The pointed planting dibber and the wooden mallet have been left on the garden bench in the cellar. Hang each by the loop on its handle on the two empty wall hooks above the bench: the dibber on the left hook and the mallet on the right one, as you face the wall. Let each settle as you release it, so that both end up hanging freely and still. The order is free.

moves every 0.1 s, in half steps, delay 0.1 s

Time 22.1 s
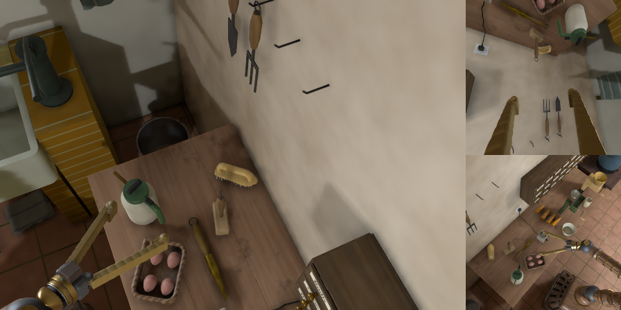C563 R452771340554536576417511554140

hold
R498502501497500497500
R497506503492498494495
R495512507485494489500
R493518511479492484491
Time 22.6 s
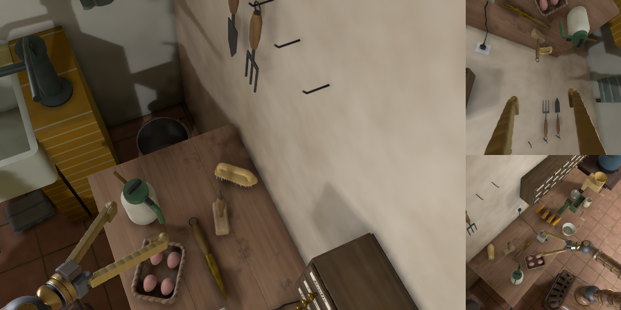C563 R451772340555537575417516553140

R496522514475492480500
R502524514472490477496
R506526516471488478500
R509528516471488478497
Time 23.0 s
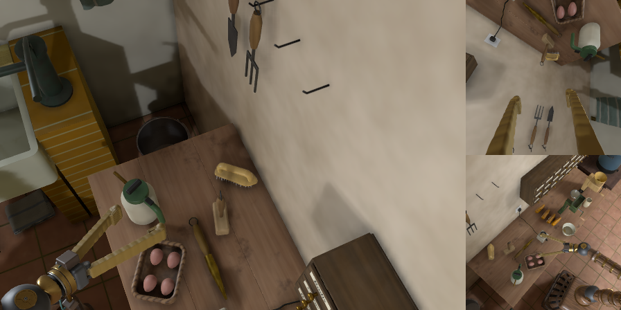C563 R451777343556543571418539542127

R511528517472488479500
R513528518470488481496
R516526518470488481500
R517526520470486481496
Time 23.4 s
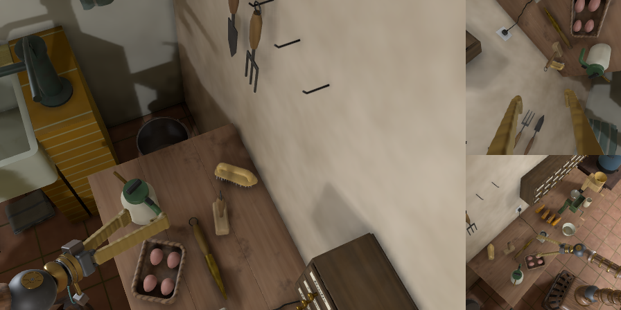C563 R453783347557549566423559524120

R515528521470486481500
R514528520470486481496
R513526521470484481500
R514528520472484482496
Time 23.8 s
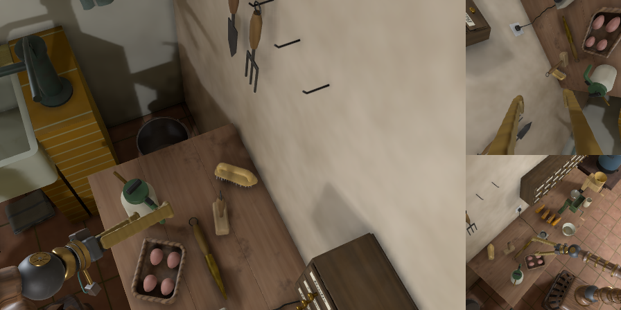C563 R457789351558554560431573501112

R514528520472484482500
R511526519472484482497
R511528519470484483500
R508528519470484483496
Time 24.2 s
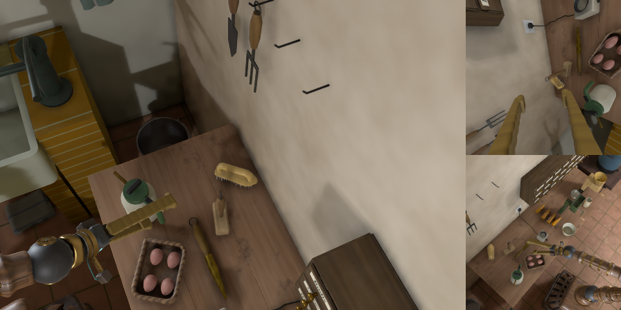C563 R460795356559559555443579477106

R507526518470484483500
R507528518471482485496
R511528517470482486500
R510528518470482486496
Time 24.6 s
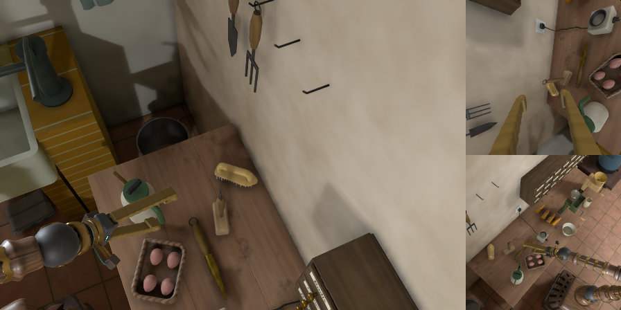C563 R461801359560564549457577453098

R511528519470482486500
R510530518470480486497
R510530518470480486500
R510532518468480488496
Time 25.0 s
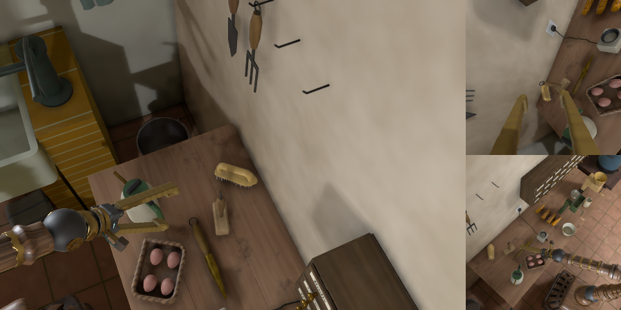C563 R464807363560568542473567431091

R511532519468480488500
R513532518470480489496
R513534518470480489500
R514534520470480489497
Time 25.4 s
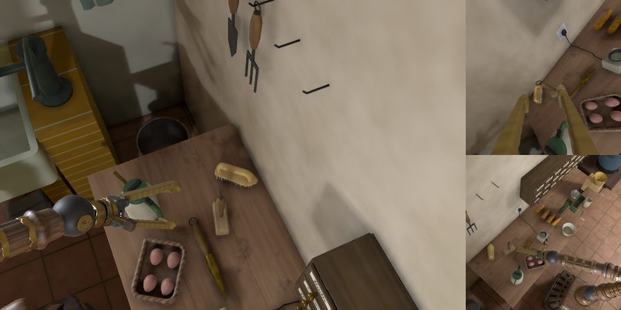C563 R466814367561571535490551415083

R514538520471480491500
R514538520471480491496
R517540520469480492500
R518542521469478492496
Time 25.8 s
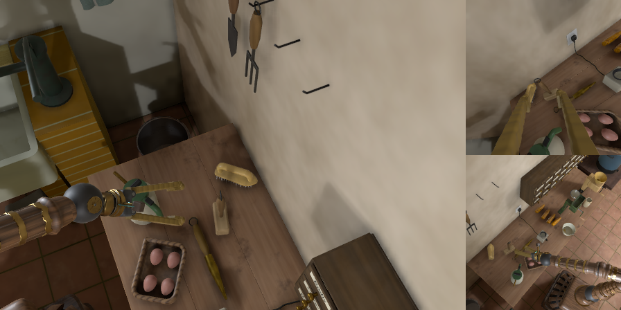C563 R469823372561574528506531405076

R521550522469478492500
R527558522471478493500
R531562521475482495500
R533566520480486496500
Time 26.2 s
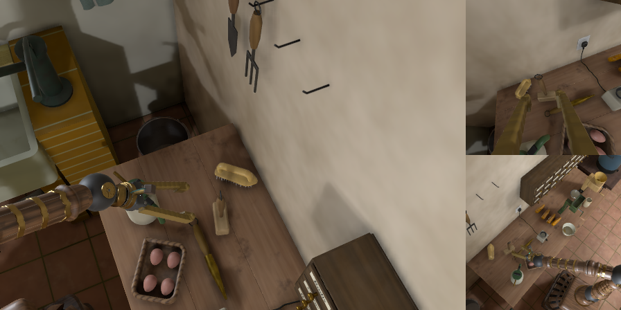C563 R475834376561576521523508403072

R529558515487490498500
R521542509
R511520504499500498500
R504508502
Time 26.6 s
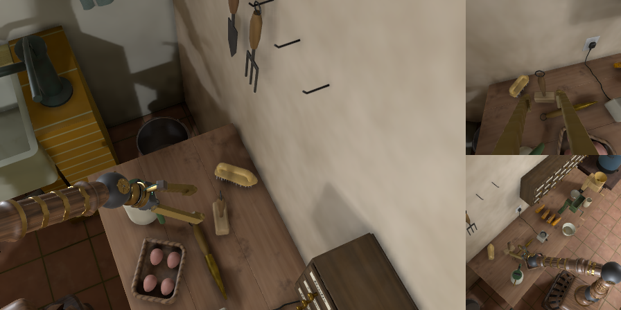C563 R480845379561577518529500404072

hold
hold
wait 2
R510506502500500500496
R521514506500500500491
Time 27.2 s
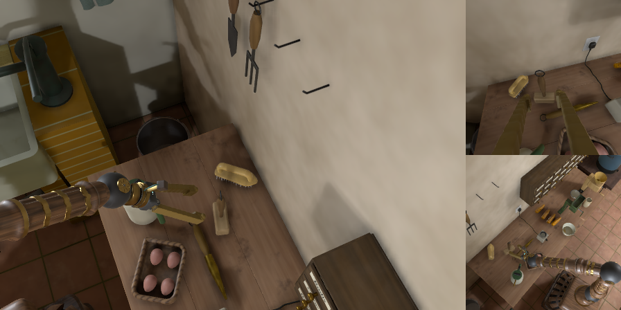C563 R480846379562577518529500404072

R536528511
R550540515500500500484
R560546517
R560544517500500500482
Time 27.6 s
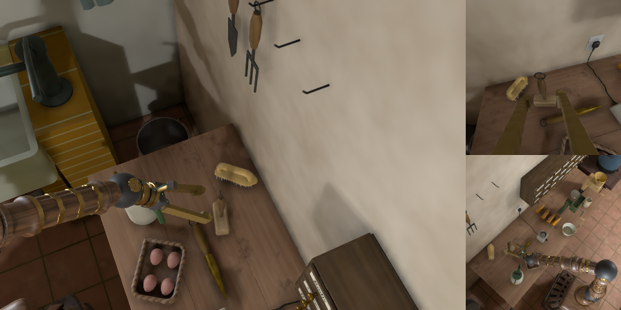C563 R488851382561577518528500404069

R550538515
R539528512502500499495
R528522508
R520516504
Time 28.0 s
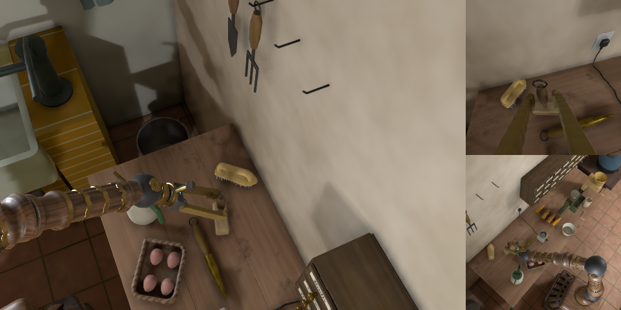C563 R498860385561577518528500404048

R511508504
hold
hold
R500498500500500500460
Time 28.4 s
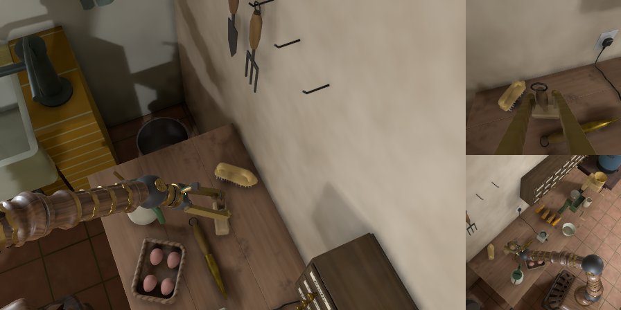C563 R501862386561577518528500404048

R500498500500500500460
R500498500500500500460
hold
R500500500500500500460
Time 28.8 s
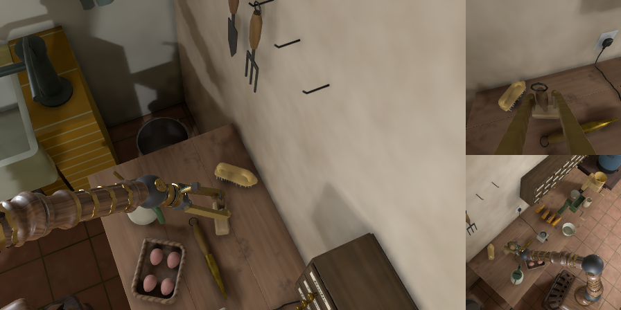C563 R501862386561577518528500404045

R500500500500500500462
hold
hold
hold
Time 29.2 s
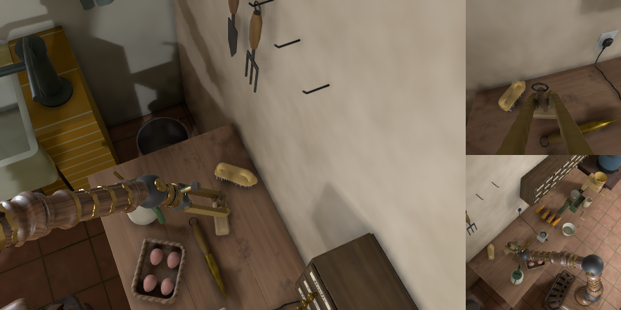C563 R501862386561577518528500404027

hold
hold
hold
R500486500
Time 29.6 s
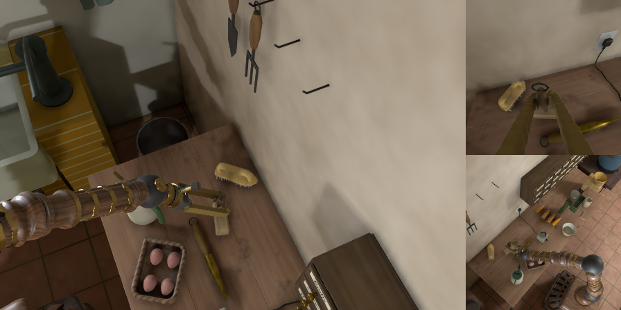C563 R501862386561577518528500404027

R500470500
R500442500
R500416497502498499500
R502398496
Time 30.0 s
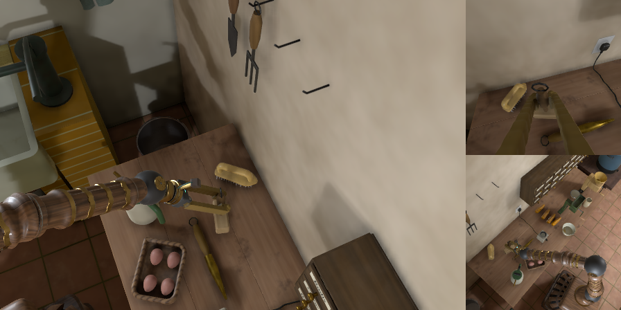C563 R501854386561577518529500404027

R506390495502496499500
R509390492499496498500
R512386490500496497500
R514388488500496497500
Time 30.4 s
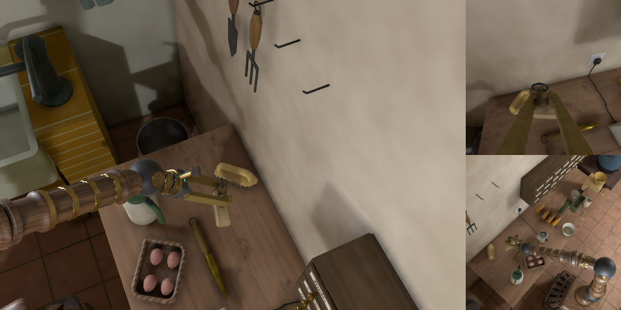C563 R502831385560577520531500405027

R514390488502494499500
R512390487502494499500
R514390485500494497500
R514390485500494497500
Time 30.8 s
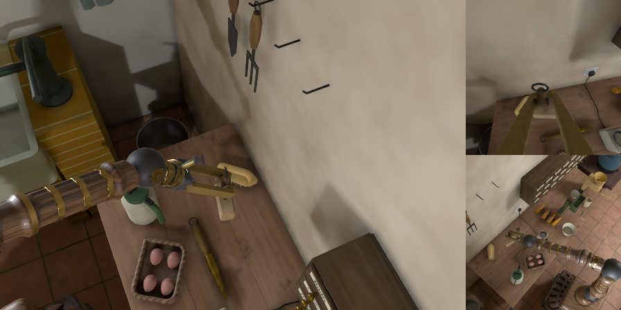C563 R505808382559578522535500406027

R515390487500494497500
R515392487500494497500
R514392485500494497500
R514390485503494497500
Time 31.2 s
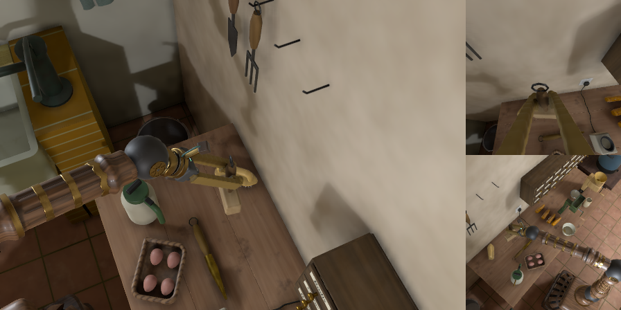C563 R508785379558578525540500408027

R515390487503494497500
R515392487500494497500
R515394487500494497500
R518396490502494496500
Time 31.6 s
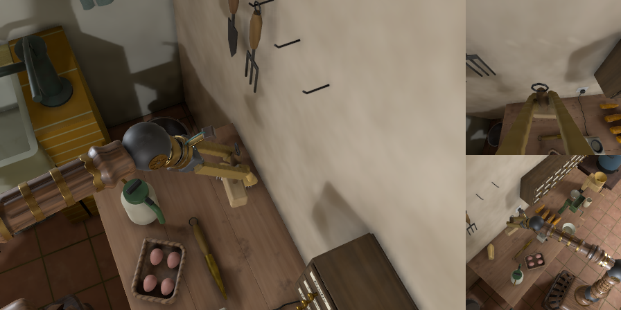C563 R511762376556578528544500410027

R521398490502494496500
R522402492500494497500
R523404493500494497500
R526406494502494496500
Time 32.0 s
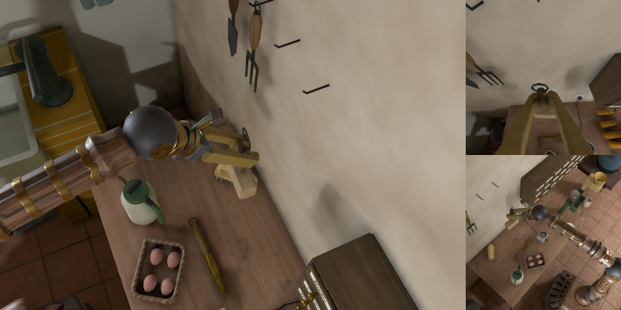C563 R515740374555578530549500413027

R530408495
R535414501502496496500
R539422506500496497500
R549436511
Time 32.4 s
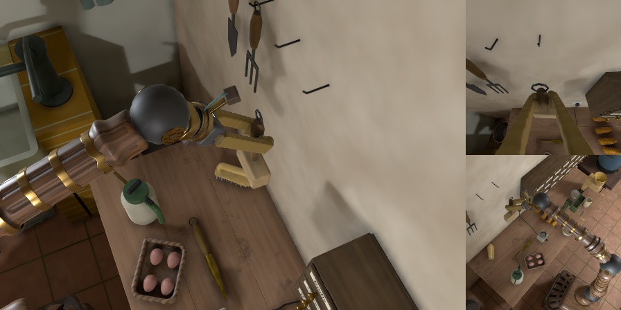C563 R522721374554577533552500414027

R553448515503498497500
R546468516
R532484512
R516494507500500497500
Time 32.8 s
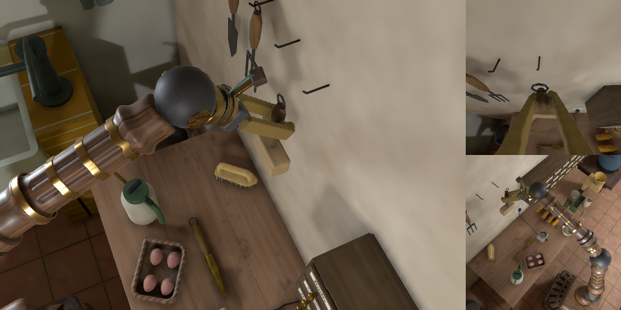C563 R532712377554577534553501415027

hold
hold
hold
R506502508498498501500
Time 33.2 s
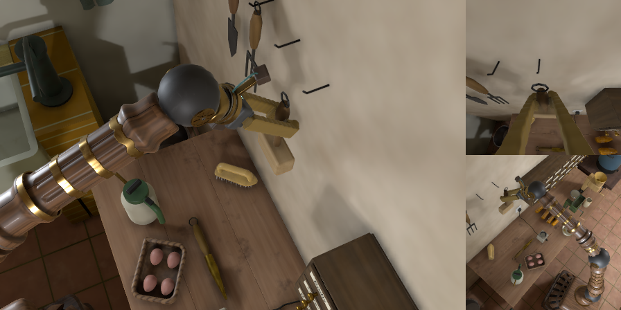C563 R533712377555576534553500415027

R516506515
R528512523498496501500
R533510527500494500500
R536508524
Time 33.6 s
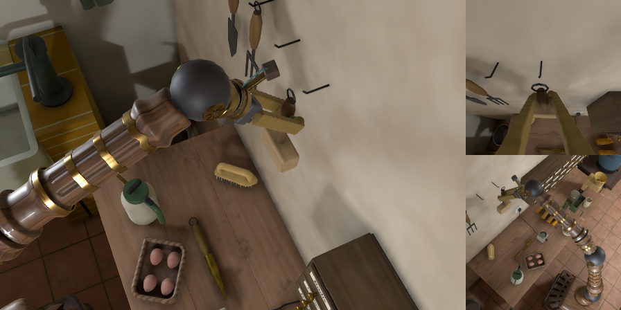C563 R537714381553578534555500416027

R534504518
R529506512
R525508510500500500500
R521508509
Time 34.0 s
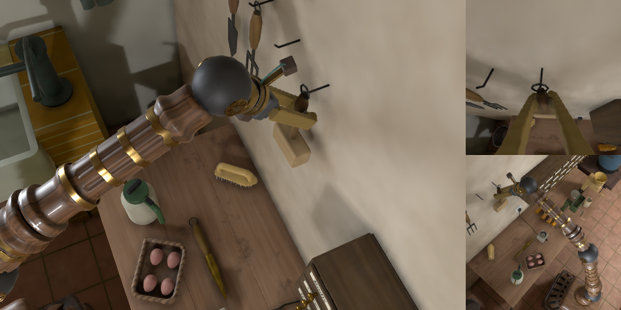C563 R544716385552578535556500417027

R518512508
R512510505
R507512502
R503512500
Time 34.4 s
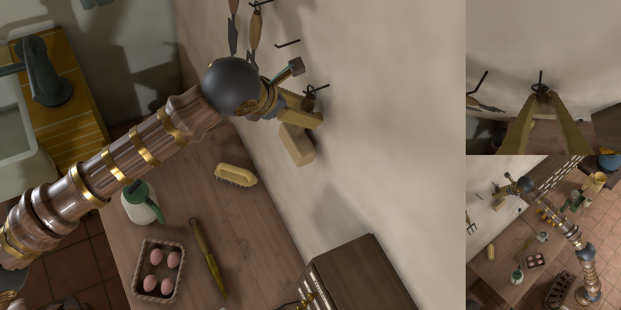C563 R548719386552578535556500417027

R500508500
R500504500
hold
hold
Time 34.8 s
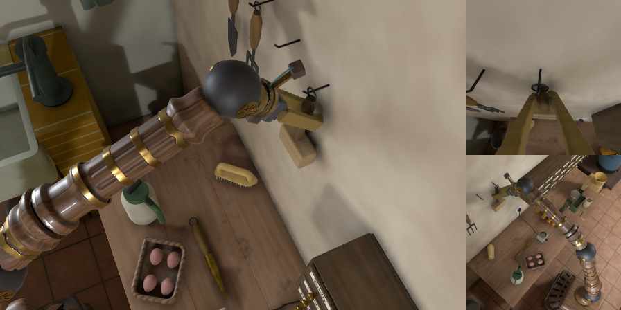C563 R548721386552578535556500417027

hold
R500502500500500500510
R500502500500500500506
hold
hold
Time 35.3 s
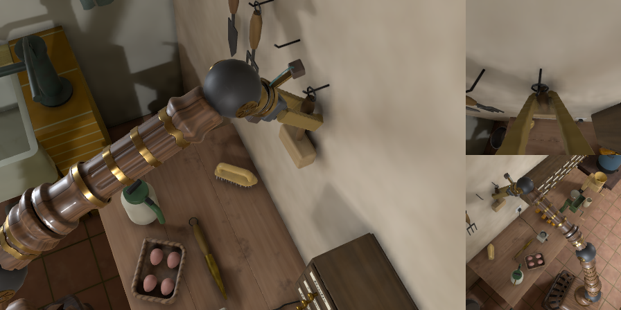C563 R548721386552578535556499417027

hold
hold
R500498500500500500511
hold
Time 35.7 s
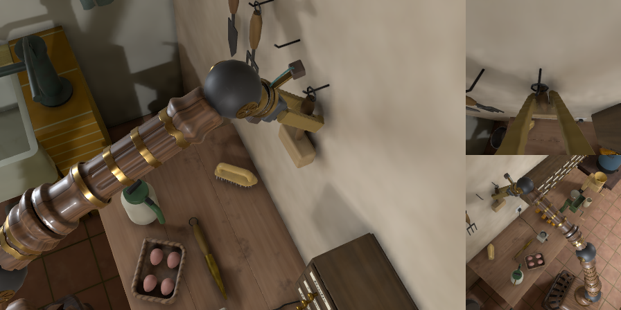C563 R548721386552578535556500417033

hold
hold
hold
hold
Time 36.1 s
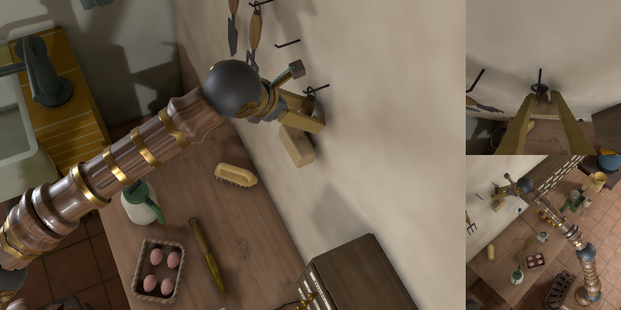C563 R548721386552578535556500417044

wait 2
R489500493500500500503
R476500484500500500512
R453496469
R434502457500500500520
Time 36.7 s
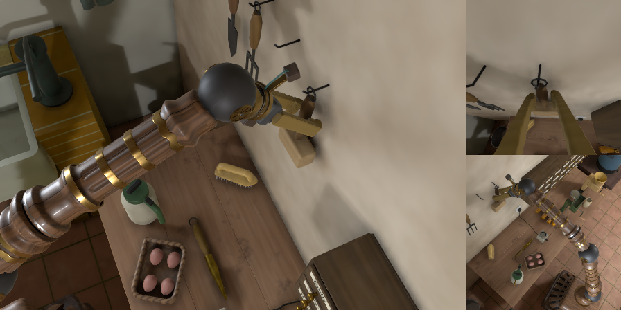C563 R545721384553578535556500417044

R422518451494496500500
R420540453487494500515
R427562460479490500500
R434578469472486501500
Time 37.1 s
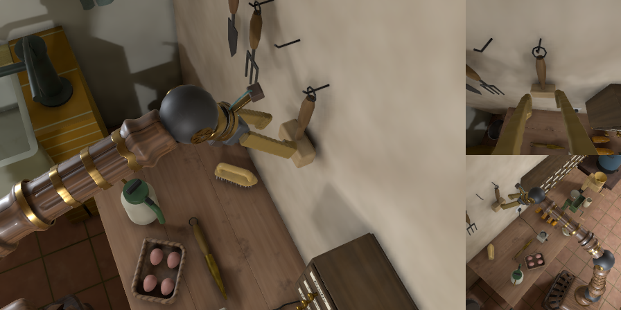C563 R529727374553579532558494419068

R445592479470484502500
R452596483467484502500
R460600490467484502500
R464602491466482503503
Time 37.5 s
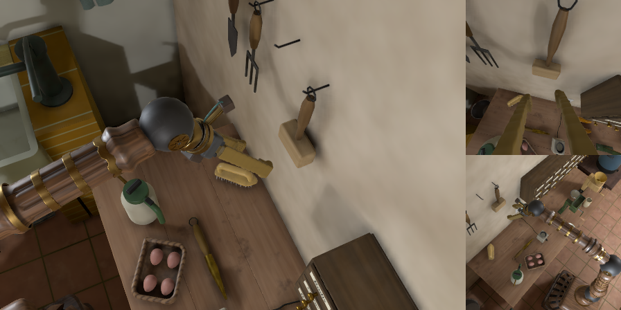C563 R517747370550584520567477430068

R466604495467482505500
R468602496468482506500
R469604495467480507500
R469604495467480507500
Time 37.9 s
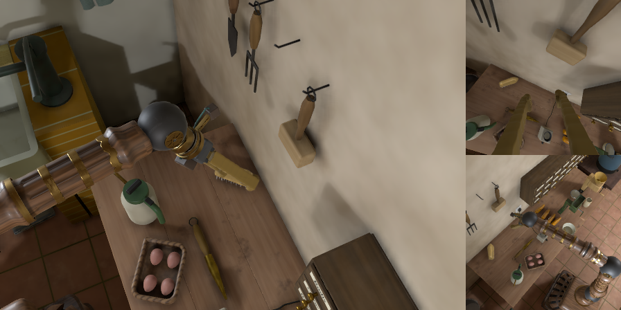C563 R510770369547588507577463447071

R469602498468480506500
R469600498470480508500
R469602495468482509500
R468604496469482510500
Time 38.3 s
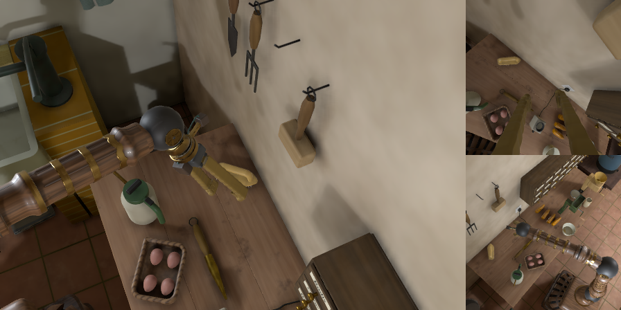C563 R503792368543590492585457469071

R468604496469480510500
R468602496471480512500
R469604495469480513500
R469602495469480513500
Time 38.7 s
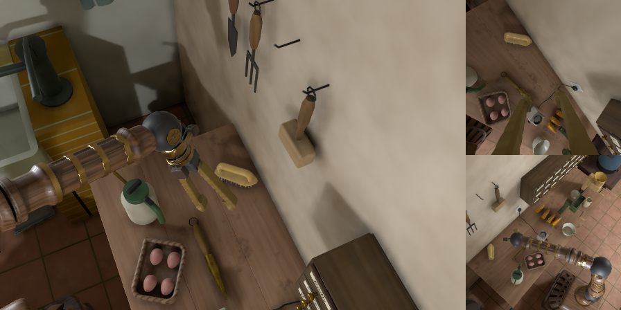C563 R497815367539589478591459492071

R471604496470482515500
R471604496472482516500
R472604498473482515500
R472602495473482515500
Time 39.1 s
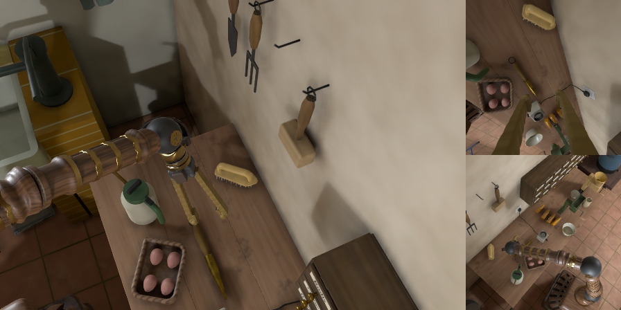C563 R490837366534587463594469514071

R476604494475482516500
R479606494475484516500
R482604494475486516500
R485604495477486517500
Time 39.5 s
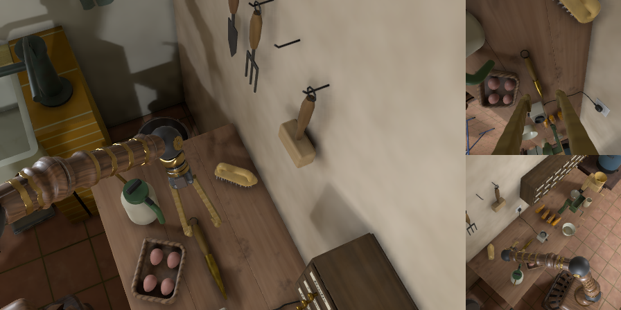C563 R485860365530582451594484531071

R490594495482488516500
R495578494485490513500
R499554496489492509500
R500534497494496505500
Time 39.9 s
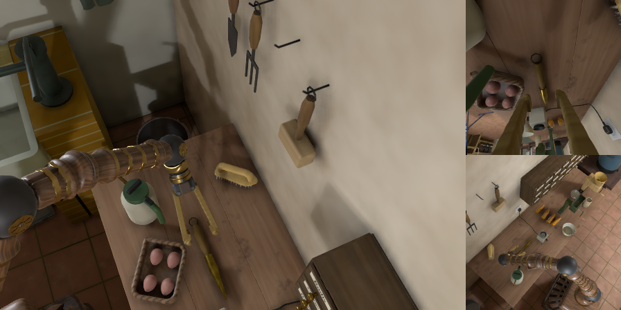C563 R483879363527577442592498540071

R500516500
hold
R500498500
hold
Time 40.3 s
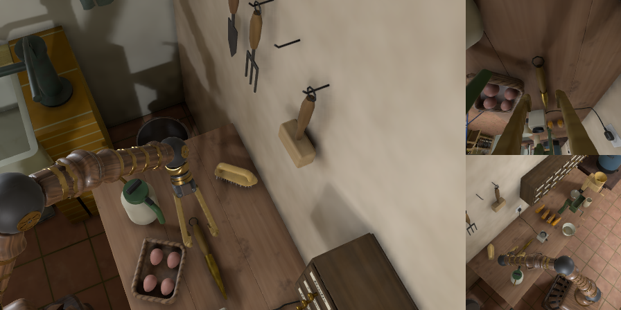C563 R484882363526576441591500541071

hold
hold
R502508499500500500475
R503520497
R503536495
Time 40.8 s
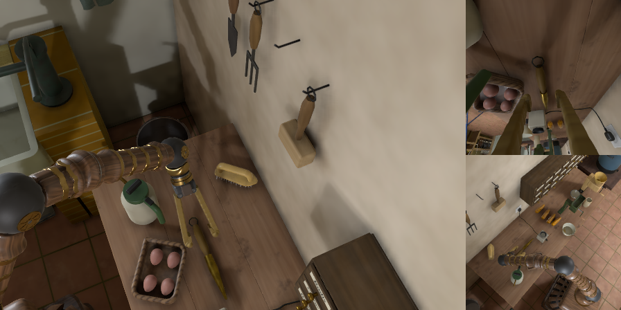C563 R484884363526577441591500541071

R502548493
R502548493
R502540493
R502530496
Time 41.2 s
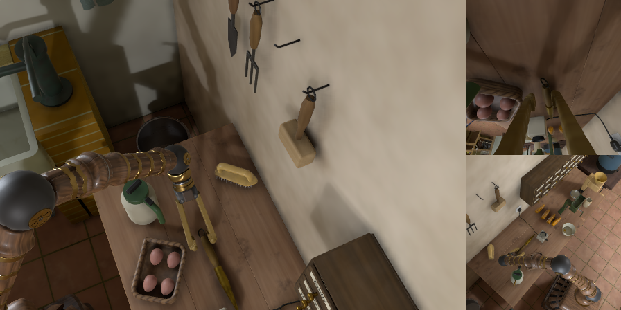C563 R484893362526576441591500541046

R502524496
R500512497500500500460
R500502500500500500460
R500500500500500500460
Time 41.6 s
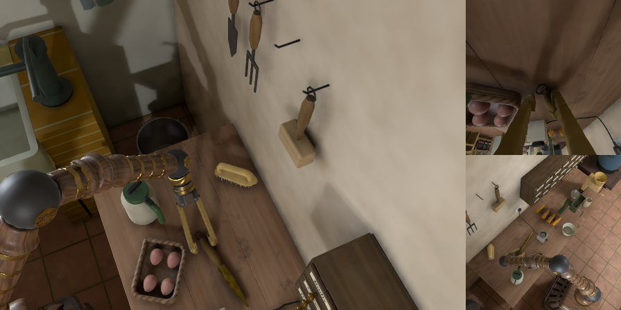C563 R485897361527576441591500541046

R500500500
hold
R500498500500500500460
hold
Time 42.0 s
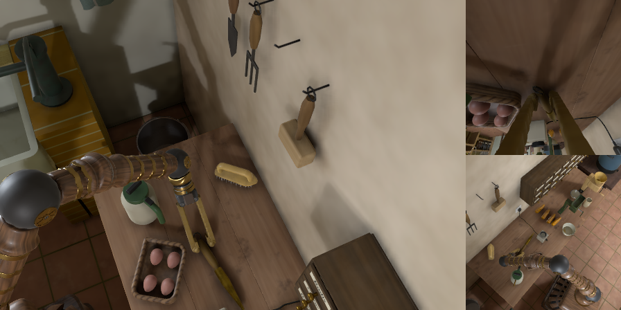C563 R485897361526576441591500541029

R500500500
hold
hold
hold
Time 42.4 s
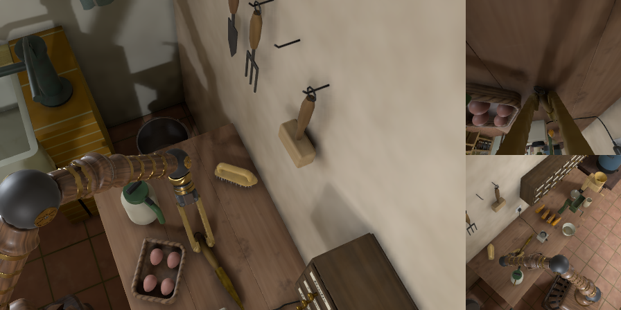C563 R485897361526576441591500541026

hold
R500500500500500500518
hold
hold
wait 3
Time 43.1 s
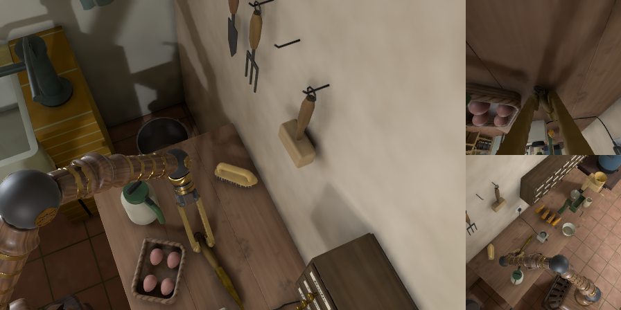C563 R485897361526576441591500541028

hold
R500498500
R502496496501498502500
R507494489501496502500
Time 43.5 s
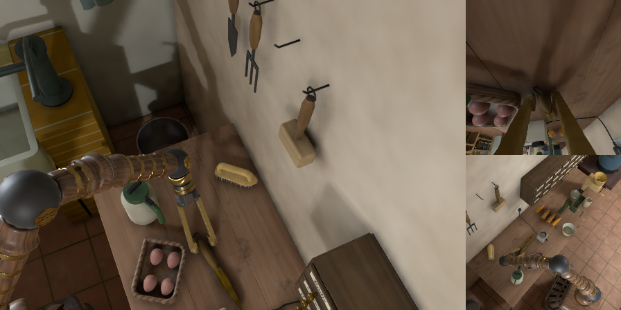C563 R485897361526576441591500541044

R513494478500494500500
R520494467500490500500
R523496462500486500500
R524498461500486500500
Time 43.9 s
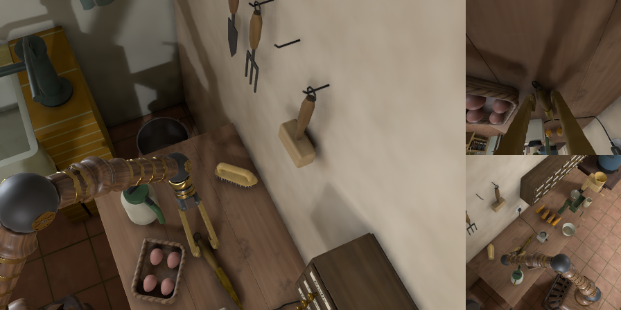C563 R487896357529577443589501545044

R521504466500488500500
R516506476500492497500
R508504485499494498500
hold
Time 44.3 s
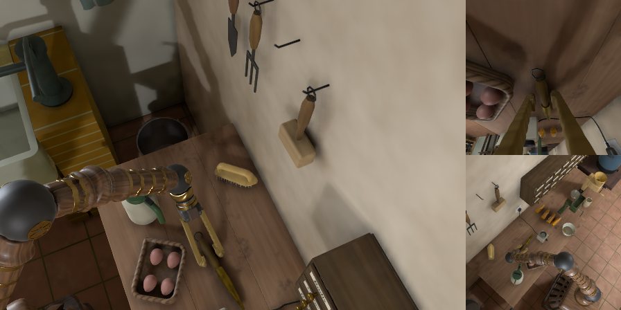C563 R492897350534577445585500553044

R502498499
R500498500500500500460
R500500500500500500460
R500500500500500500460
hold
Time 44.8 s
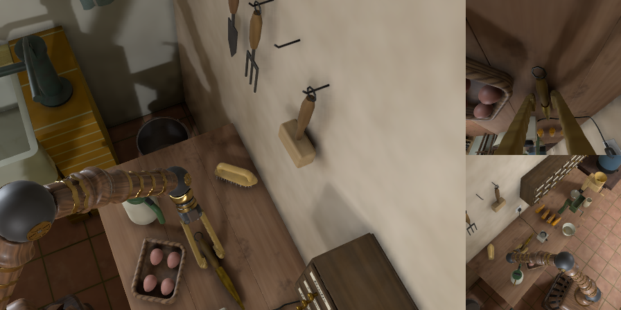C563 R492897349534576446584500554044

hold
R500500500500500500462
hold
hold
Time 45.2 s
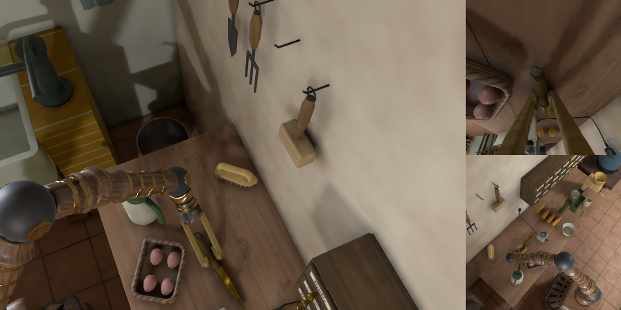C563 R492897349534576446584500554027

hold
hold
hold
hold
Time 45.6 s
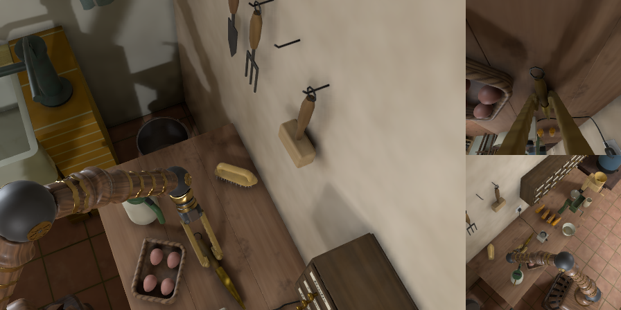C563 R492897349534576445584501554026

R500486500
R500468500502500499500
R501442502
R501418504503502497500
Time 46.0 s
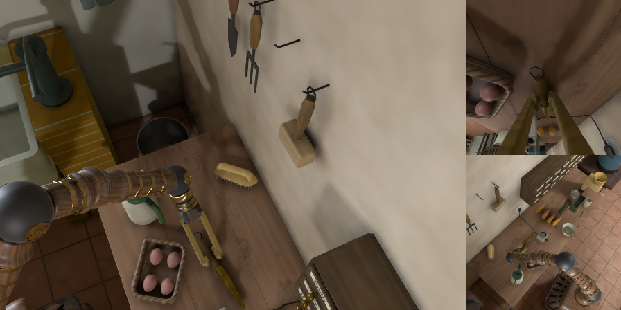C563 R492894349535577446584500554026

R503400510509506495500
R503392516515508493500
R504390520519510489500
R505392525522512486500
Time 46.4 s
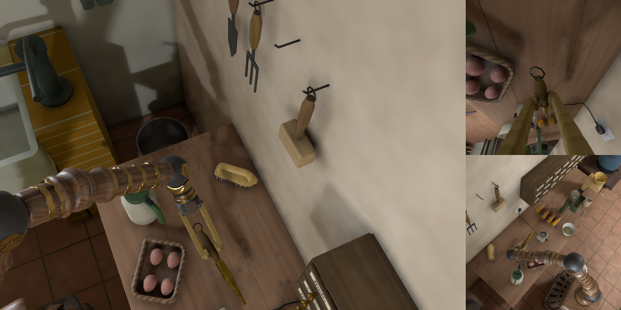C563 R493874351535579450586494551026

R506394526527514485500
R509392529530514485500
R508394530531516487500
R506396532531516487500
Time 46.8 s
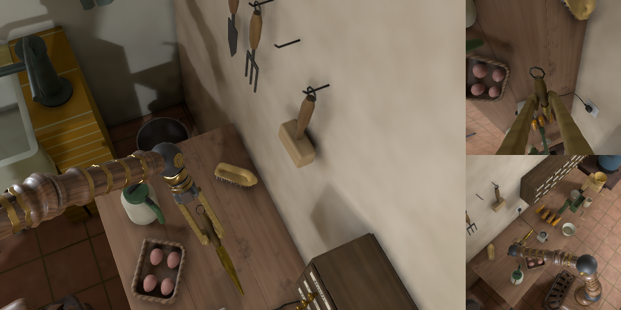C563 R494851357539584463589476539026

R508398530531516487500
R508400530532516488500
R508400530533516490500
R508400530533516490500
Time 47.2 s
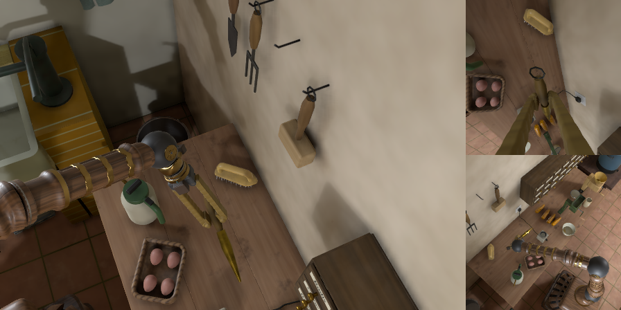C563 R496829364543588478590461520026

R508400530532516491500
R507402533532518491500
R507400533533518493500
R508400530535516494500
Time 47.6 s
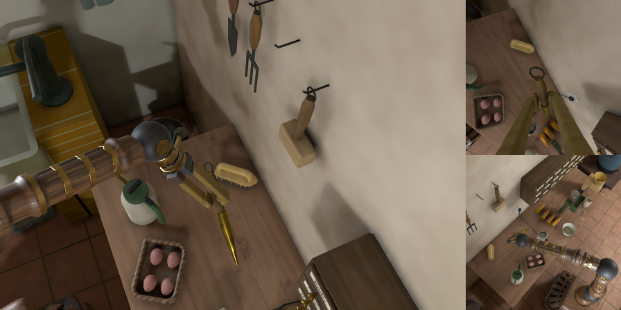C563 R497808371546588494588453498026

R508400530535516494500
R508400530535516494500
R508400530534516497500
R508400530534516497500
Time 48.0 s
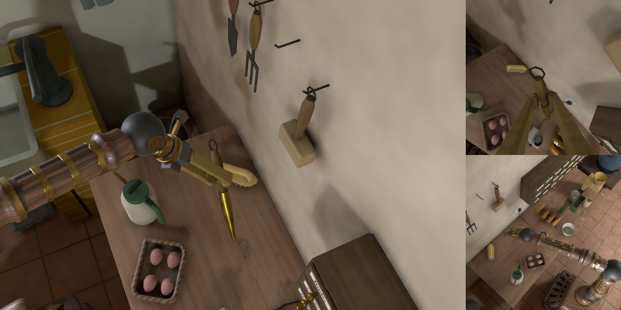C563 R499786377550586510585454475026

R509400532536516499500
R509398532536516499500
R512400532534514500500
R513402534534514500500
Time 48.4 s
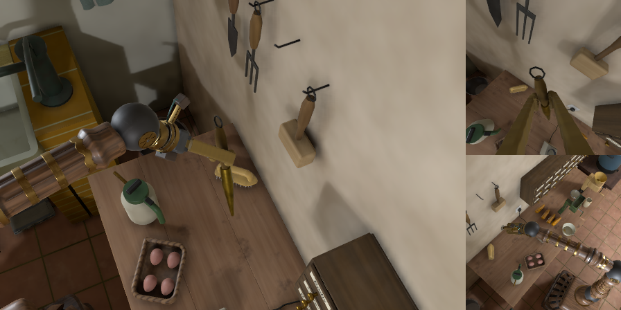C563 R501765384552582525580463453026

R514402535535514501500
R516404534534512503500
R520410533531510502500
R526414533531510502500
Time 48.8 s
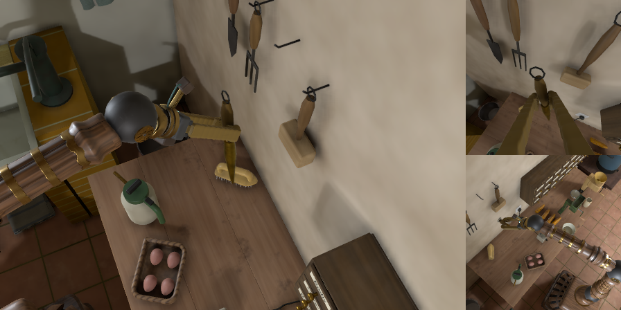C563 R503744392553575539575479438026

R530418535528510502500
R534424534525508502500
R544436533520506502500
R550450531516504500500
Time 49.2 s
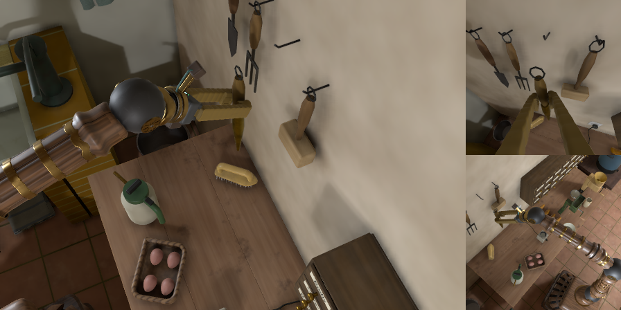C563 R510726399554568549571494430026

R542470525510502499500
R530484517
R516494507
hold
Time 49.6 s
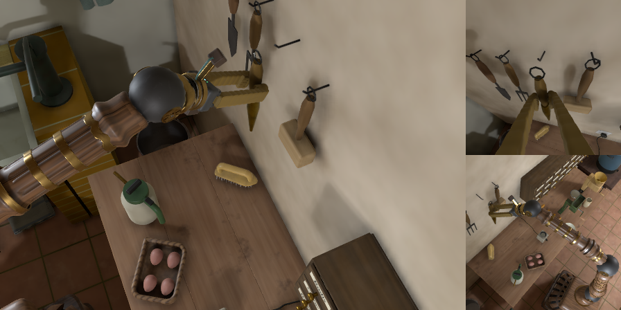C563 R519719404555565553570500428026

R500498500
hold
hold
R506498508501502502500
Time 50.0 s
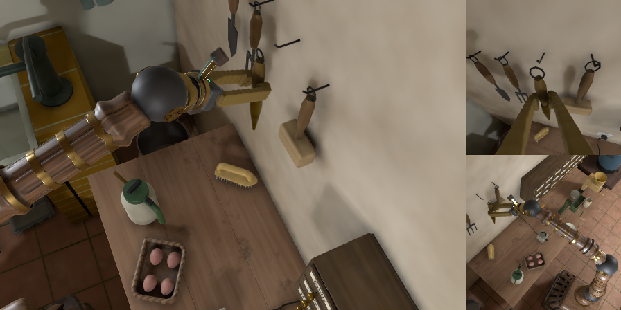C563 R519719405555564553570500428026

R513496518501504502500
R522496526503504500500
R526494528504504502500
R532500525503504500500
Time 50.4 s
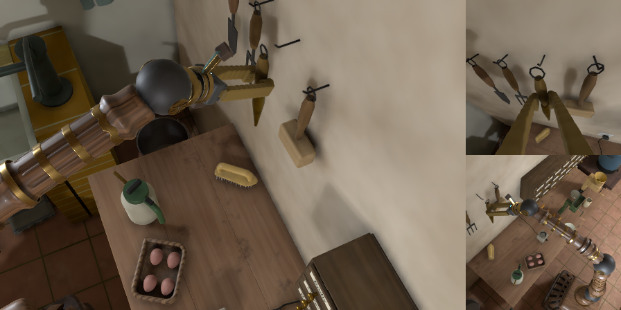C563 R522718408556564553568501427026

R531502518
R526504512
R523510509
R519510507
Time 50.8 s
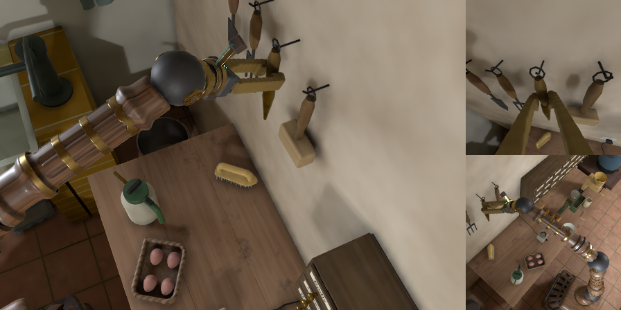C563 R528719412556564552567502426026

R516514507
R510514505
R505514503
R503510500
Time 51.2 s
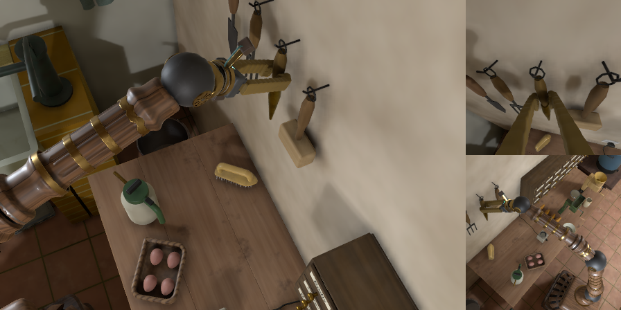C563 R532722414556564552567502426026

R503508500
R500504500
R500502500
hold
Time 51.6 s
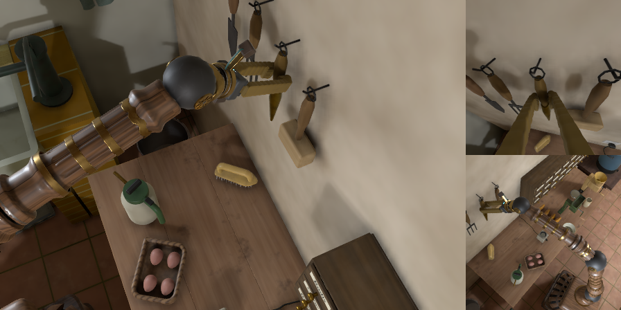C563 R532724414556564552567502426026

R500502500501500502500
hold
hold
R500498500500500500500
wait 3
R500500500500500500510
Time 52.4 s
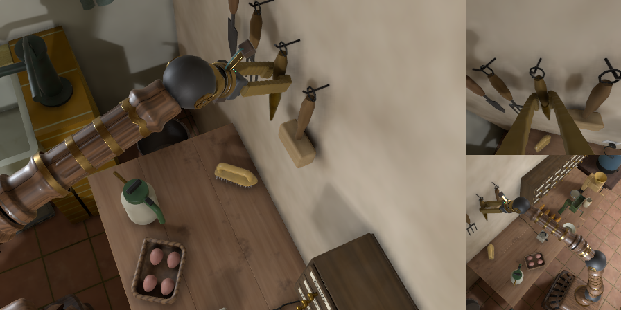C563 R532724414556564552567502426026

R500500500500500500505
hold
hold
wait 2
R499498498500500500512
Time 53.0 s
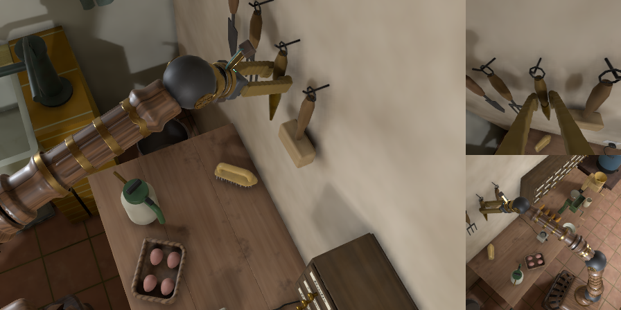C563 R532724414556564552567502426031

hold
hold
hold
hold
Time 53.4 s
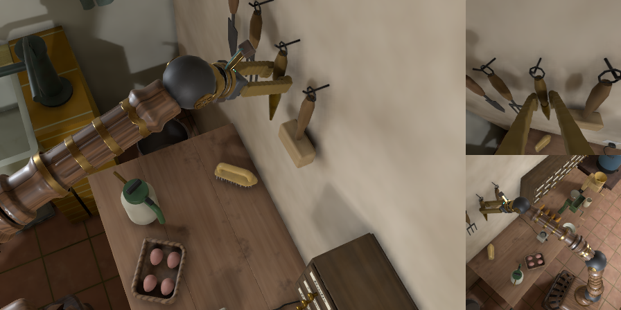C563 R532724414556564552567502426034

hold
R500500500500500500507
R494500492
R483502483500500500520
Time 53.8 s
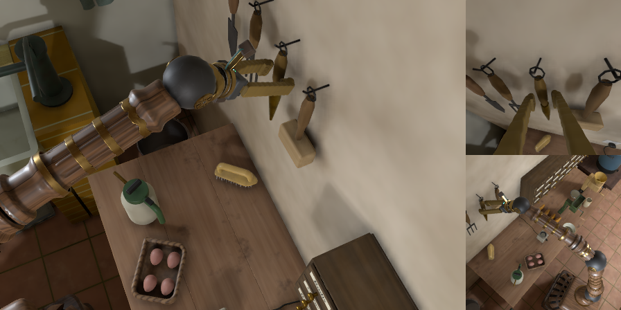C563 R532724414556564552567502426050

R463500466
R446500449500500500527
R431496435
R423500429500500503521
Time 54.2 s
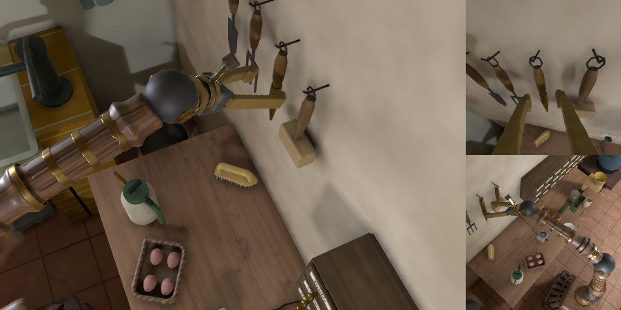C563 R523724405557563553567502426076

R425498430
R431498435497500503506
R450500454
R467500470
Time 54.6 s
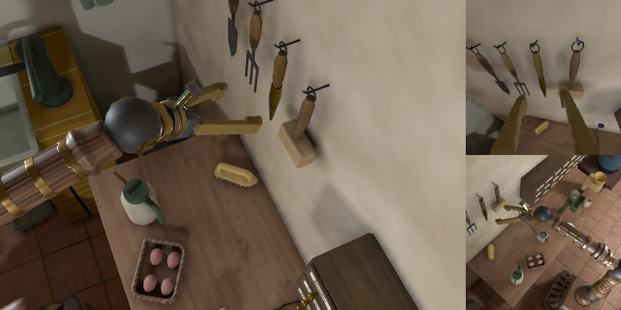C563 R508724391556563553567503426095

R485502486
R495500494
R500500500
R500498500500500500500
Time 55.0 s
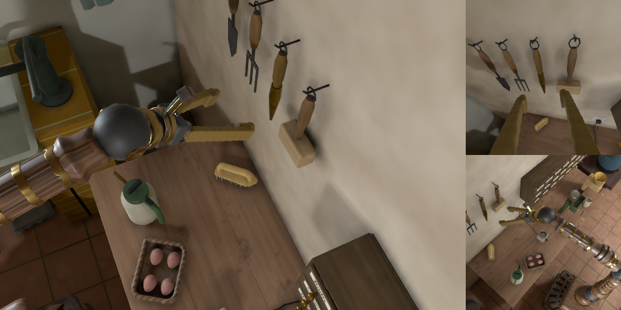C563 R505724388556564552567502426095

hold
hold
hold
hold
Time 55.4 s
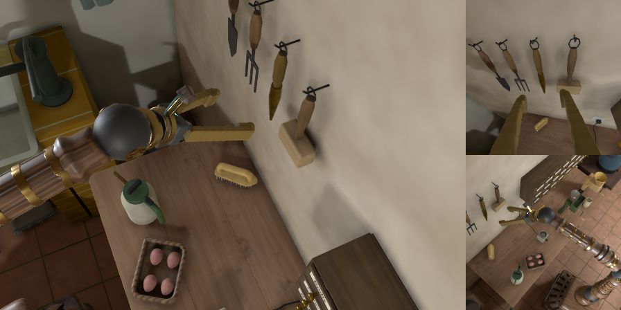C563 R505724388556564553567502426095

hold
hold
hold
hold
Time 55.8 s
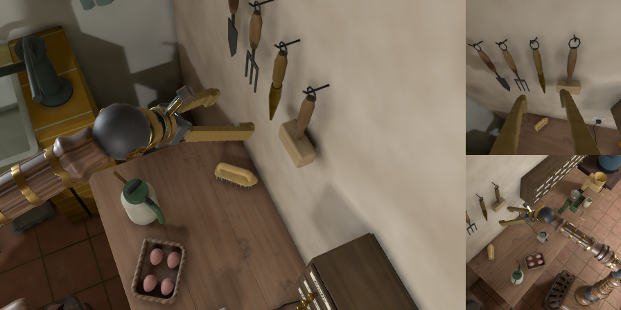C563 R505724388556564553567502426095

hold
hold
hold
hold
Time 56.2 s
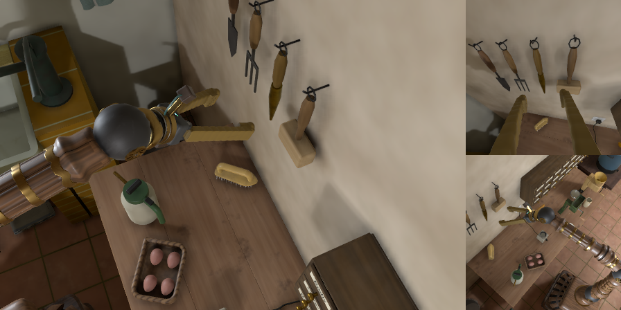C563 R505724388556564553567502426095

done
